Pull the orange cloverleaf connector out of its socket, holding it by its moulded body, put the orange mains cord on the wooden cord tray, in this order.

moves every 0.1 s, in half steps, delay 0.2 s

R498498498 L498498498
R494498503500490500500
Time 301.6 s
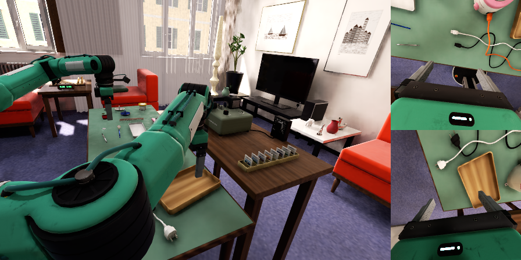C524 R499587376500600500457500590110e473543287 L405580456500600500543500410110e322539494

R487500513500476498493
R477502524500458496500
R470502537500442496495
R461502546500430496500
R456504552498424496495e495498550
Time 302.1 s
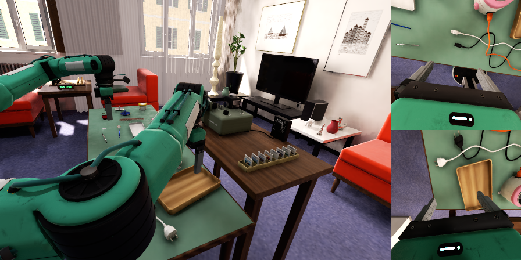C524 R495588380502600500437501577098e473544289 L405580456500600500543500410110e322539494

R454506555498420496500e492498551
R456506558501420494494e493504549
R456508556501418494500e493510549
R456508552500420496495e491506545
R458510550500420496500
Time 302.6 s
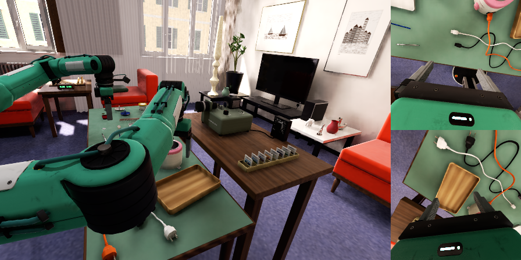C524 R484590395506600501401506515087e471544301 L405580456500600500543500410110e322539494

R458510550500420496495
R458512550499420494500
R460514550497420490494e485504549
R461514548495420487500e482500550
R461514546495422487494e483504548
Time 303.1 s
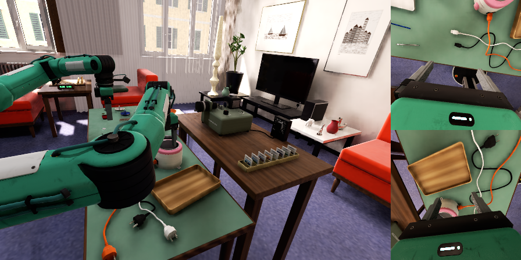C524 R474593408507600505415508449077e468546313 L405580456500600500543500410110e322539494

R463518544494422485500e481504546
R465520544494420485495e481506542
R463522548494420485500e479510544
R458526554496422485494e477510546
R458532554496422485500e474512550
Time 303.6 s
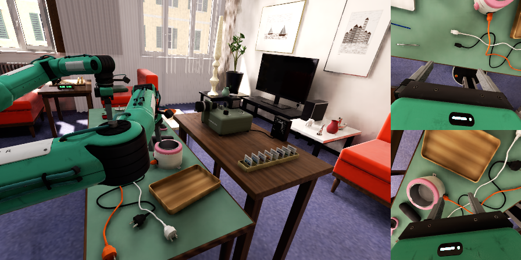C524 R463598423516599507481510402060e464547325 L405580456500600500543500410110e322539494

R462532554494420485496
R469538547493426487500
R476542538495434489500
R487544529499454492500
R496544520500480496500
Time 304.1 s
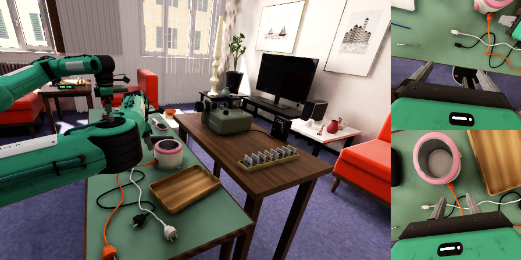C524 R453608438520597514552502414050e457550337 L405580456500600500543500410110e322540494

R499532508
R500512502
hold
hold
hold
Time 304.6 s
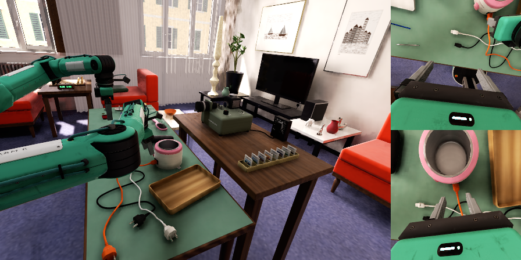C524 R452617442520597516564500423050e455556341 L405580456500600500543500410110e322540494

hold
R498496496
R499496494
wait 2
R500500498
R504514500
R506530501e495514508
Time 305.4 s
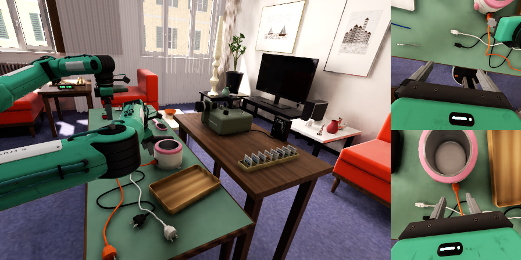C524 R452616442520597517564500423050e455556341 L405580456500600500543500410110e322540494

R510544503
R513552505
R512550503
R510538503
R506530503
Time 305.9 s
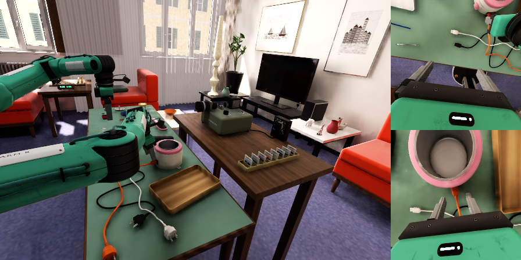C524 R455626443520597516564500423050e454561342 L405580456500600500543500410110e322539494

R506524503
R504522500
R504516500
R500508500
hold
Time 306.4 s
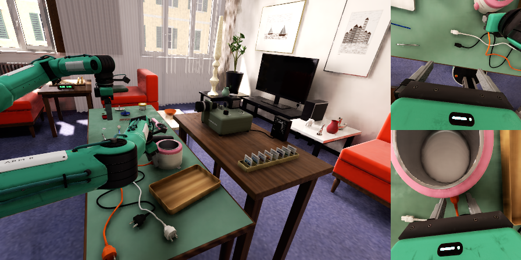C524 R457635444520597516564500423050e453566343 L405580456500600500543500410110e322539494

hold
R500496498500498500460
R500498498500500500460
R498498496500500500460
hold
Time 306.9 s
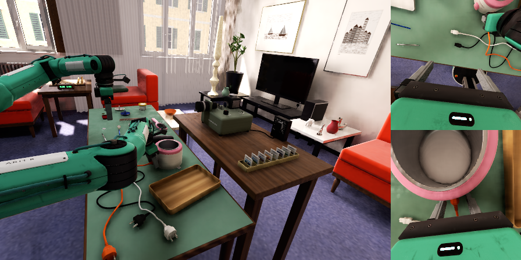C524 R457636445520597516564500423040e453567344 L405580456500600500543500410110e322539494

R503498494
hold
hold
hold
R497498490
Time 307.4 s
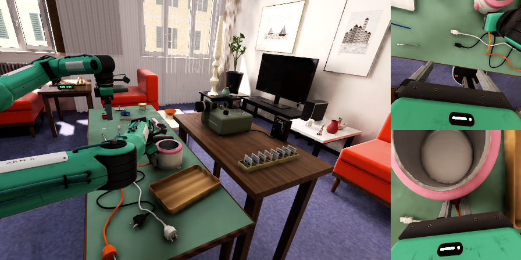C524 R457636445520597517564500423021e453567344 L405580456500600500543500410110e322539494

R492498483
R484498478
R479498474e505496494
R477498473e505494492
R484498480
R487500489
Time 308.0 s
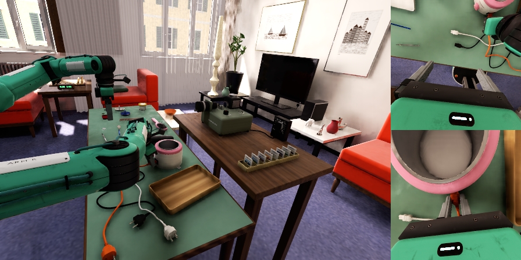C524 R454636443520596517564500423021e454566342 L405580456500600499543500410110e322539494

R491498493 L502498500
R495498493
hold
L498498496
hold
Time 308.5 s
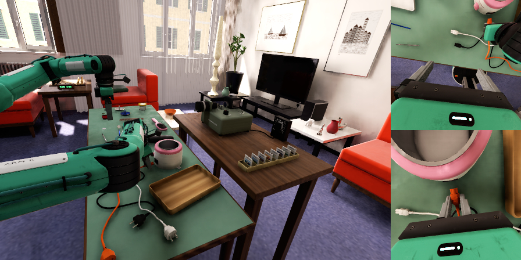C524 R451636440520597516564500423021e455565340 L405580456500600499543500410110e322539494

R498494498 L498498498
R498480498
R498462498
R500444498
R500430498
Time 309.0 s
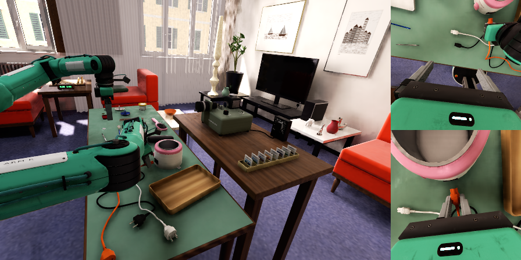C524 R451635440520597516564500423021e456565340 L405580456500600499543500410110e322539494

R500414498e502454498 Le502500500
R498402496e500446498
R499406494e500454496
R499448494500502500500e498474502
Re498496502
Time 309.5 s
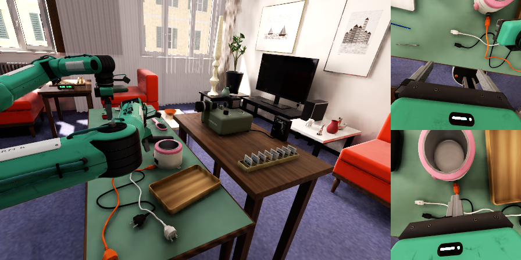C524 R451612439520597517564500423000e457554339 L405580456500600500543500410110e322539494

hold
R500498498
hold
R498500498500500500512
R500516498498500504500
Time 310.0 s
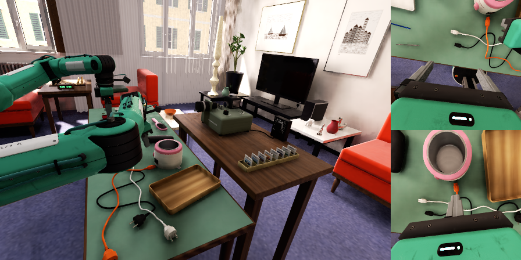C524 R451608439520597516563500423000e457550338 L405580456500600499543500410110e322539494

R502536498495502508533
R504560500491502511500
R504576502491502513510
R504576502493502509500
R504570502495500506500
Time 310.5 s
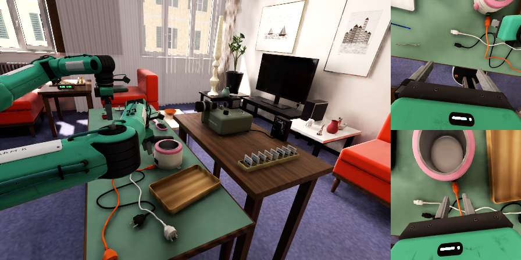C524 R452618440514598511562500422042e456556341 L405580456500600500543500410110e322539494

R504556500498500504500e486534517
R504546500e489526513
R504534500e491520511
R502526500e493516507
R502520498
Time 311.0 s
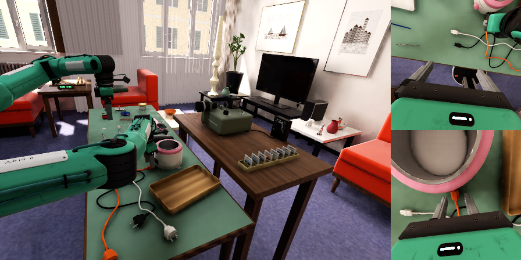C524 R453635441509599507562500422042e452566344 L405580456500600500543500410110e322539494

R500514498
R500506498
hold
hold
R498500498500500500488
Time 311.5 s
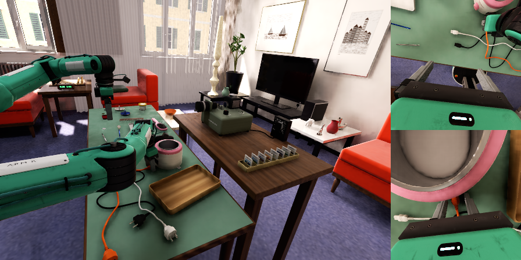C524 R454640441509599508562500422042e452569345 L405580456500600500543500410110e322540494

R498504498500500500460
R498502498500500500461
R500500496
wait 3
R495482493
R489462489
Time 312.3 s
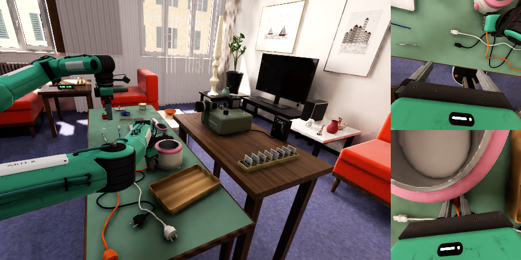C524 R454640441509599508562500422021e451570345 L405580456500600500543500410110e322540494

R491440491
R496428496
R498412498e502452500
R498402496e502446500
R498392496e500446498
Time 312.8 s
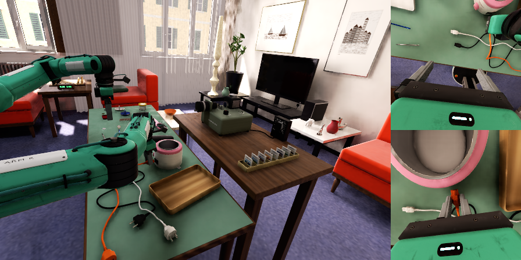C524 R453631440509599508562500422021e453564343 L405580456500600500543500410110e322540494

R501390492e498442500
R506390479500506500500
R512390461498510500500
R519388440498516502500
R525392418498522504500
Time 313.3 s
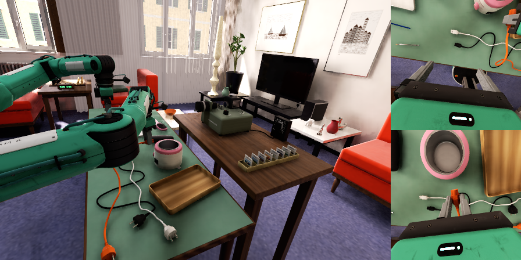C524 R453601438510599508561500420021e455548341 L405580456500600499543500410110e322539494

R532396393498530504500e535448417
R536404373497536506500e537448399
R537412359497540506500e535458385
R537422349495540508500e529468378
R533436345497542508500e519456365
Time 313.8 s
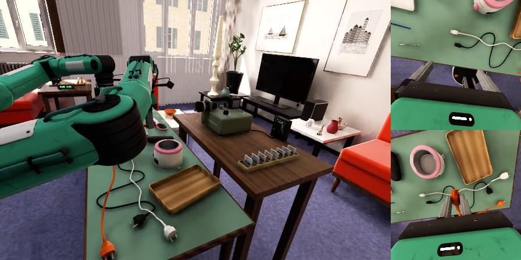C524 R461572414509600505540501409021e463533320 L405580456500600499543500410110e322539494

R531450342497542506500e509458358
R527460340497542506500e501476357
R525466340497542508500e488474356
R521466345499540508500e477478361
R516460353499540506500e474492372
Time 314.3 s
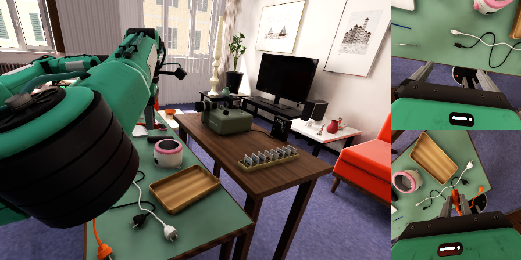C524 R469557378505600501507501400021e468523282 L405580456500600499543500410110e322539494

R512448371499534506500e463480393
R510430392499528506500e457462419
R507406420500522504500e448436446
R506392444500518502500e445420474
R511384473498520500500e447414506
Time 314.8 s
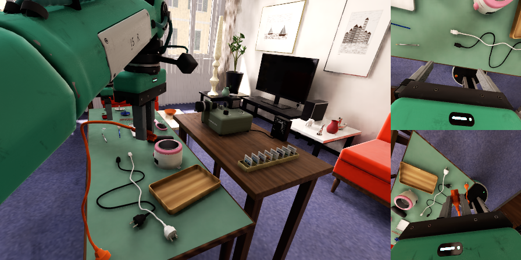C524 R474543337500600501470501405021e459516249 L405580456500600500543500410110e322539494

R519382494498524500500e450412535
R529388511500532500500e464424556
R538398520500540500500e479442568
R539424526500544500500e490458573
R539452528500548500500e495472568
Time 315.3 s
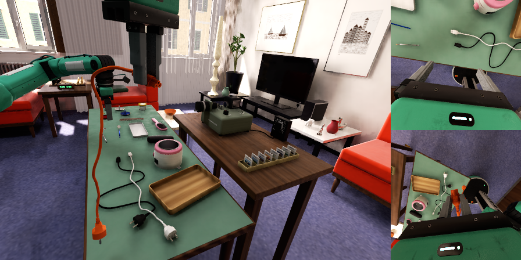C524 R478513331498600501450500414021e445494252 L405580456500600500543500410110e322539494

R535476532500550498500e499484560
R531492533500550498500e502490555
R526500537500548500500e504494555
R524500541500550500500e504494559
R521500545500548500500e499496560
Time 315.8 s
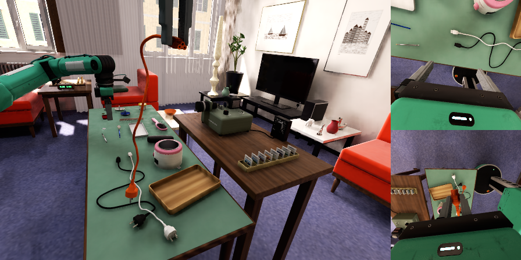C524 R489501339499600501417500444021e443487268 L405580456500600500543500410110e322539494

R517500544502544498500
R510498537502536498500
R507498527500528500500
R504500515500516500500
R501500506502508500500
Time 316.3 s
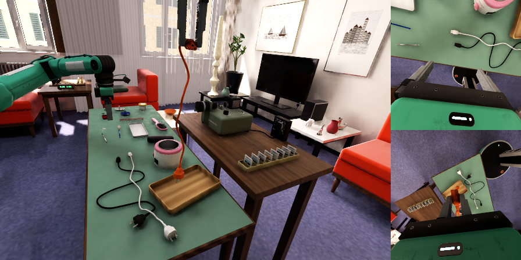C524 R494501351500600501401500483021e443485283 L405580456500600500543500410110e322539494

R498498500
hold
hold
hold
hold
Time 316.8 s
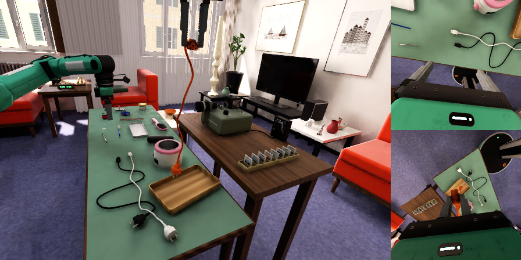C524 R495501354500600502400500492021e443486286 L405580456500600500543500410110e322539494

hold
hold
R496500496
hold
R498498496
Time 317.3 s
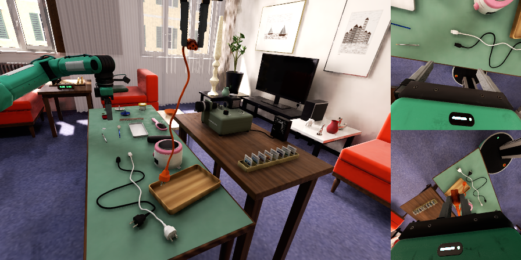C524 R495501354500600502400500492021e443486286 L405580456500600500543500410110e322539494

hold
hold
hold
hold
hold
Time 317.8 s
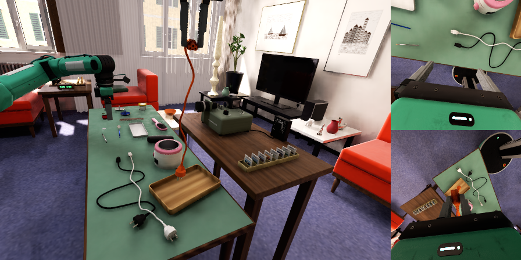C524 R495501354500600502400500492021e443486286 L405580456500600500543500410110e322539494

hold
hold
hold
hold
hold
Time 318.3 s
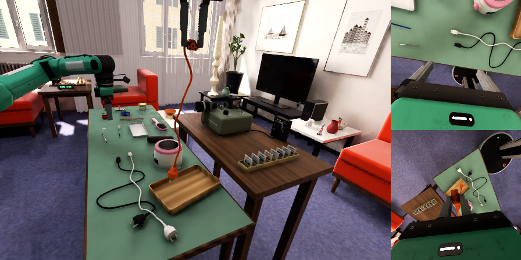C524 R495501354500600502400500492021e443486286 L405580456500600500543500410110e322539494

hold
hold
hold
hold
hold
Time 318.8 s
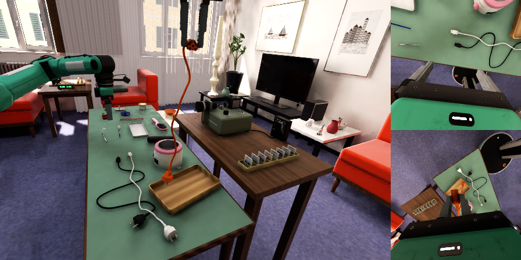C524 R495501354500600502400500492021e443486286 L405580456500600500543500410110e322539494

hold
hold
hold
hold
hold
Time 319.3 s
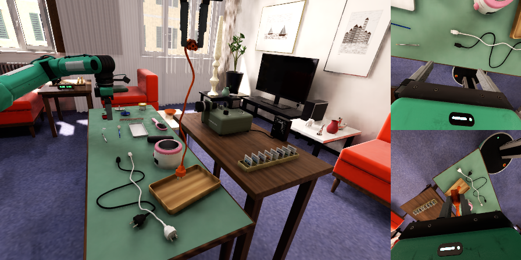C524 R495501354500600502400500492021e443486286 L405580456500600500543500410110e322539494

hold
hold
hold
hold
hold
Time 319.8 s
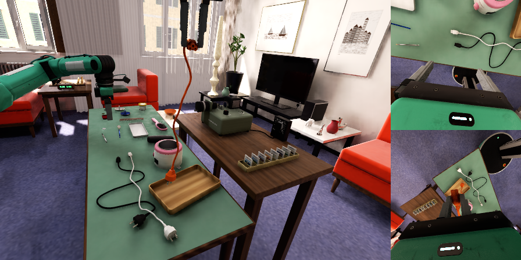C524 R495501354500600502400500492021e443486286 L405580456500600500543500410110e322539494

hold
hold
hold
hold
hold
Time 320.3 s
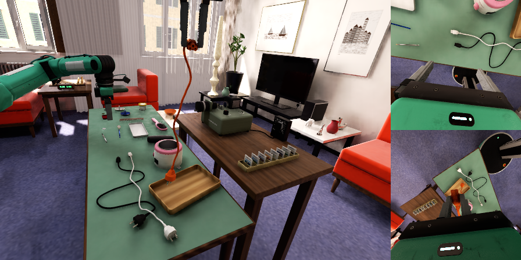C524 R495501354500600502400500492021e443486286 L405580456500600500543500410110e322539494

hold
hold
hold
hold
hold
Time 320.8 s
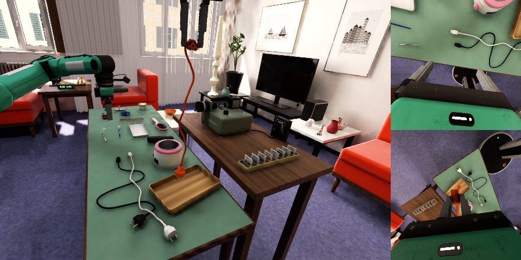C524 R495501354500600502400500492021e443486286 L405580456500600500543500410110e322539494

hold
hold
hold
hold
hold
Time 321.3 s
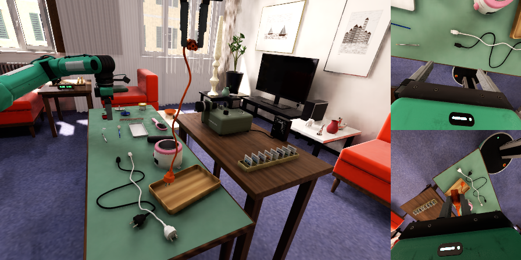C524 R495501354500600502400500492021e443486286 L405580456500600500543500410110e322539494

hold
hold
hold
hold
hold
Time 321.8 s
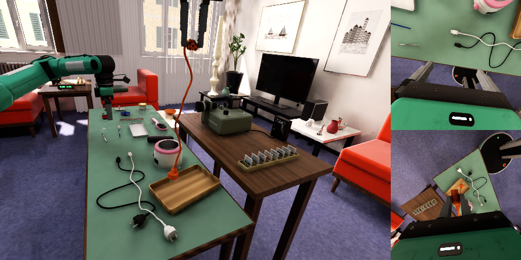C524 R495501354500600502400500492021e443486286 L405580456500600500543500410110e322539494

hold
hold
hold
hold
hold
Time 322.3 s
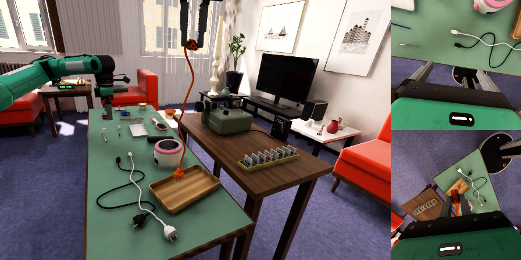C524 R495501354500600502400500492021e443486286 L405580456500600500543500410110e322539494

hold
hold
hold
hold
hold
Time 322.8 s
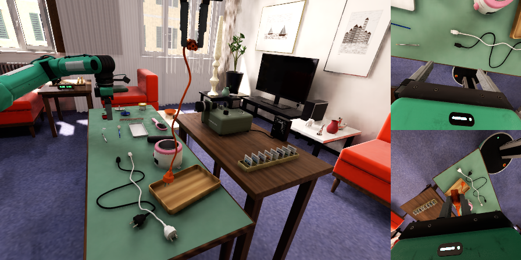C524 R495501354500600502400500492021e443486286 L405580456500600500543500410110e322539494

hold
hold
hold
hold
hold
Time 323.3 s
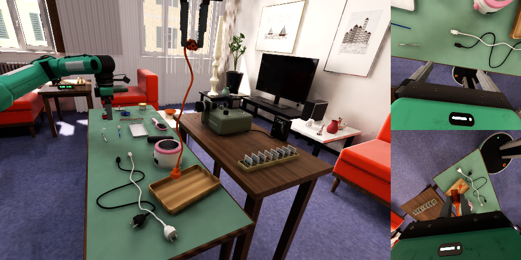C524 R495501354500600502400500492021e443486286 L405580456500600500543500410110e322539494

hold
hold
hold
hold
hold
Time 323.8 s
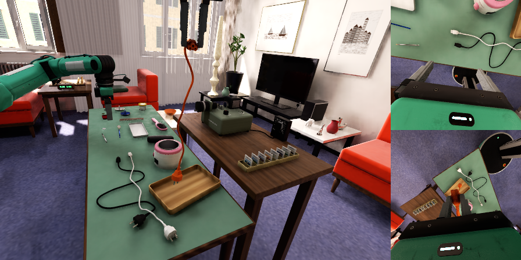C524 R495501354500600502400500492021e443486286 L405580456500600500543500410110e322539494

hold
hold
hold
hold
hold
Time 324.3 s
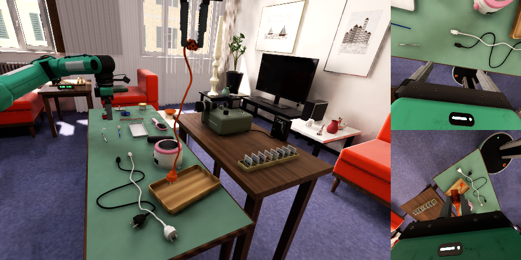C524 R495501354500600502400500492021e443486286 L405580456500600500543500410110e322539494

hold
hold
hold
hold
R496518496
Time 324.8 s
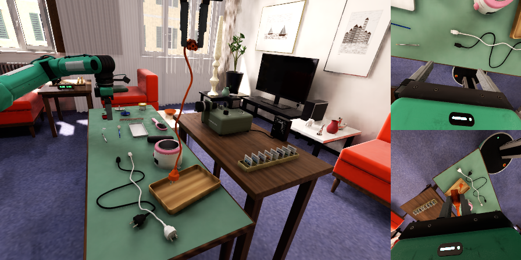C524 R495501354500600502400500492021e443486286 L405580456500600500543500410110e322539494

R496538496
R498552496e511512477
R498560496e511512475
R496564496e515516473
R496564498e517518476
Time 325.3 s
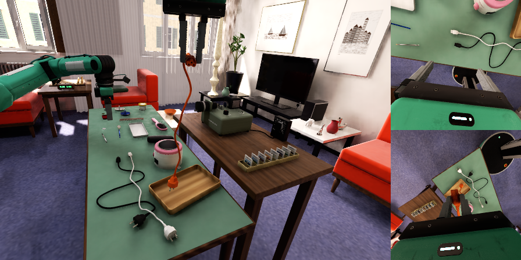C524 R495509354500600502400500491021e445487281 L405580456500600500543500410110e322539494

R498564498e518520480
R496564498e516520482
R484564502500502500500e514516485
R473560509500504500500e509514489
R468560517502504500500e510512497
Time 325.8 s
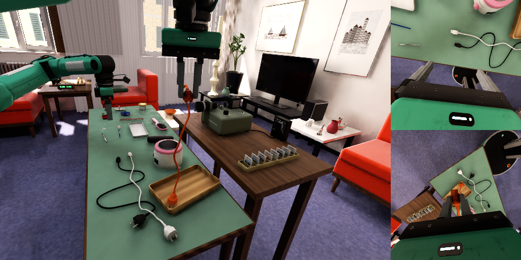C524 R494529354500600501400500492021e448491274 L405580456500600500543500410110e322539494

R469560523502504500500e511512505
R478562534500504502500e516512524
R491566547498504502500e519516546
R501566563498506500500e521520567
R508568571496506500500e521526581
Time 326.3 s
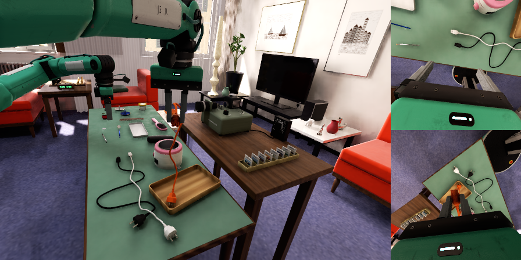C524 R488544360500600501400500495021e450494273 L405580456500600500543500410110e322539494

R512566576496504500500e521532589
R514566576498504500500e516536590
R514566576498506500500
R514566576498506498500
R514566576498504498500
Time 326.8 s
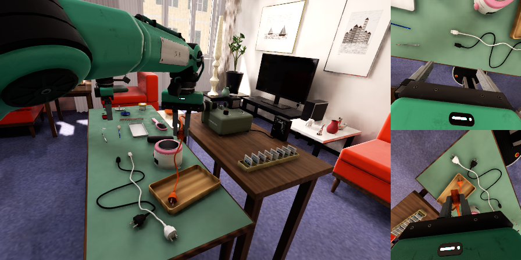C524 R491565381499600497400499501021e455501294 L405580456500600500543500410110e322539494

R514568574498504500500e502556597
R513570568498506500500
R512572560496508498500
R508572539496520502500e505574563
R502566516494536503500e507568543
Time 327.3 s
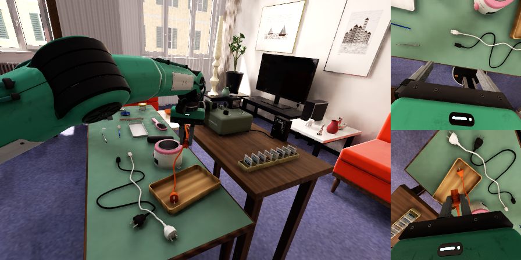C524 R495584402499600494400499506021e457515318 L405580456500600500543500410110e322539494

R498562498491548505500e505556529
R495560487491556507500
R492562479491558507500e516554504
R493562473491558507500
R493564471491560509500
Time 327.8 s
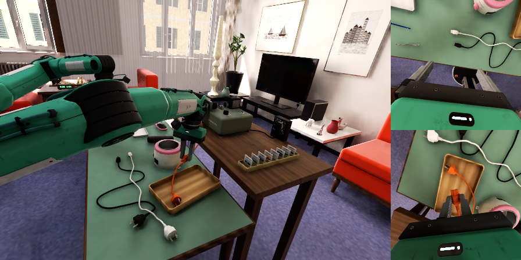C524 R495603405491599488411497546021e458530329 L405580456500600500543500410110e322539494

R493564473491560509500
R491562473491558507500e518550486
R491560475491556507500e516550482
R492556477493548507500
R496548485495536506500
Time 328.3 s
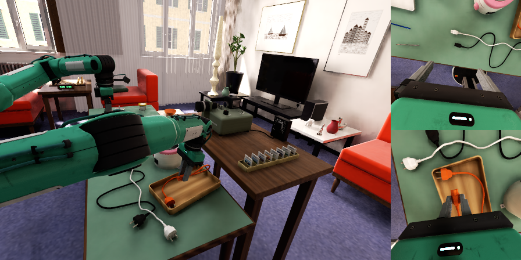C524 R493621398477597489449498586021e463542325 L405580456500600499543500410110e322539494

R497542490496520502500
R497538494
R498532498
R498528498
R500516496
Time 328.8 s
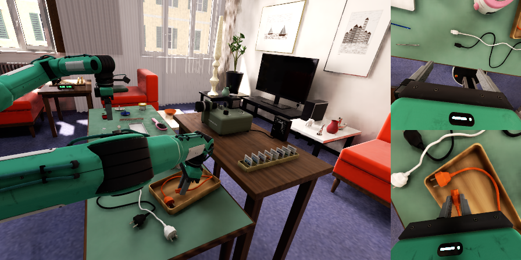C524 R492634396472595491469500595021e465551322 L405580456500600500543500410110e322539494

hold
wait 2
R498498498
R498498498500500500513
hold
hold
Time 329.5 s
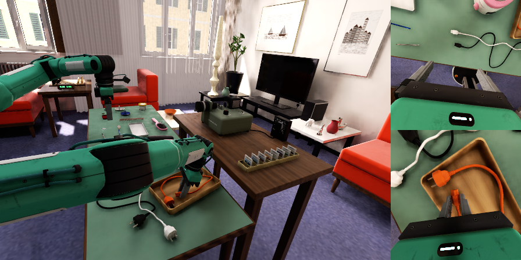C524 R492637395472596491469500595021e465553323 L405580456500600500543500410110e322539494

hold
R498496498
R498482498
R498466496e498482500
R496456496e498474500
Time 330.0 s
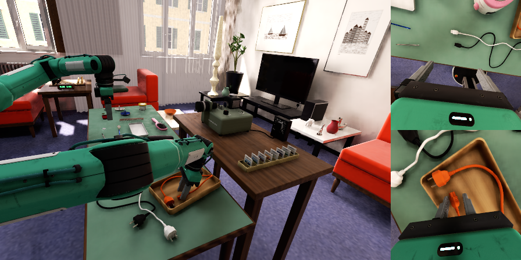C524 R492637396472596490469500595034e465553323 L405580456500600500543500410110e322539494

R496450496500502500512e498472500
R494442497
R492434495502500500518
R489420495
R487410493500500500517e495452489
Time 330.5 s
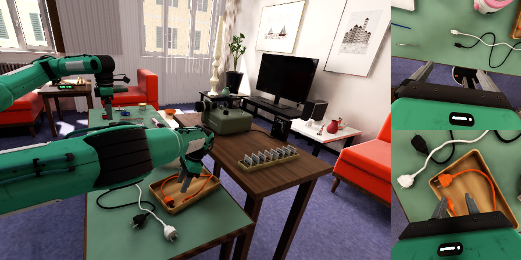C524 R492627395472596491470501595046e465545321 L405580456500600500543500410110e322539494

R485410492e493450493
R485416492500500500508e493458491
R489432495e494470499
R492450495
R494474495
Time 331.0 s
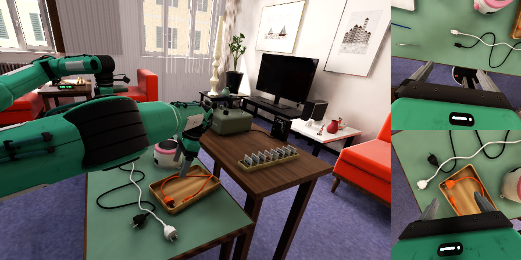C524 R489603394473596491470500595090e465532316 L405580456500600499543500410110e322539494

hold
hold
hold
R498498498
hold
hold
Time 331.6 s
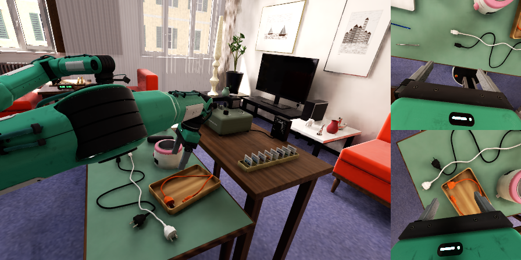C524 R488596394472596491470500595090e464528315 L405580456500600500543500410110e322539494

R500498498
hold
R498498498
hold
hold
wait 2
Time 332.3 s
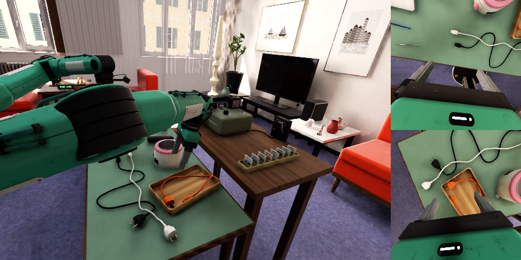C524 R488596394472596491470500595090e464528315 L405580456500600500543500410110e322539494

hold
hold
hold
hold
hold
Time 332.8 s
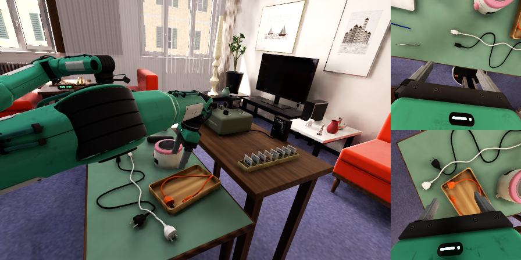C524 R488596394472596491470500595090e464528315 L405580456500600500543500410110e322539494

done
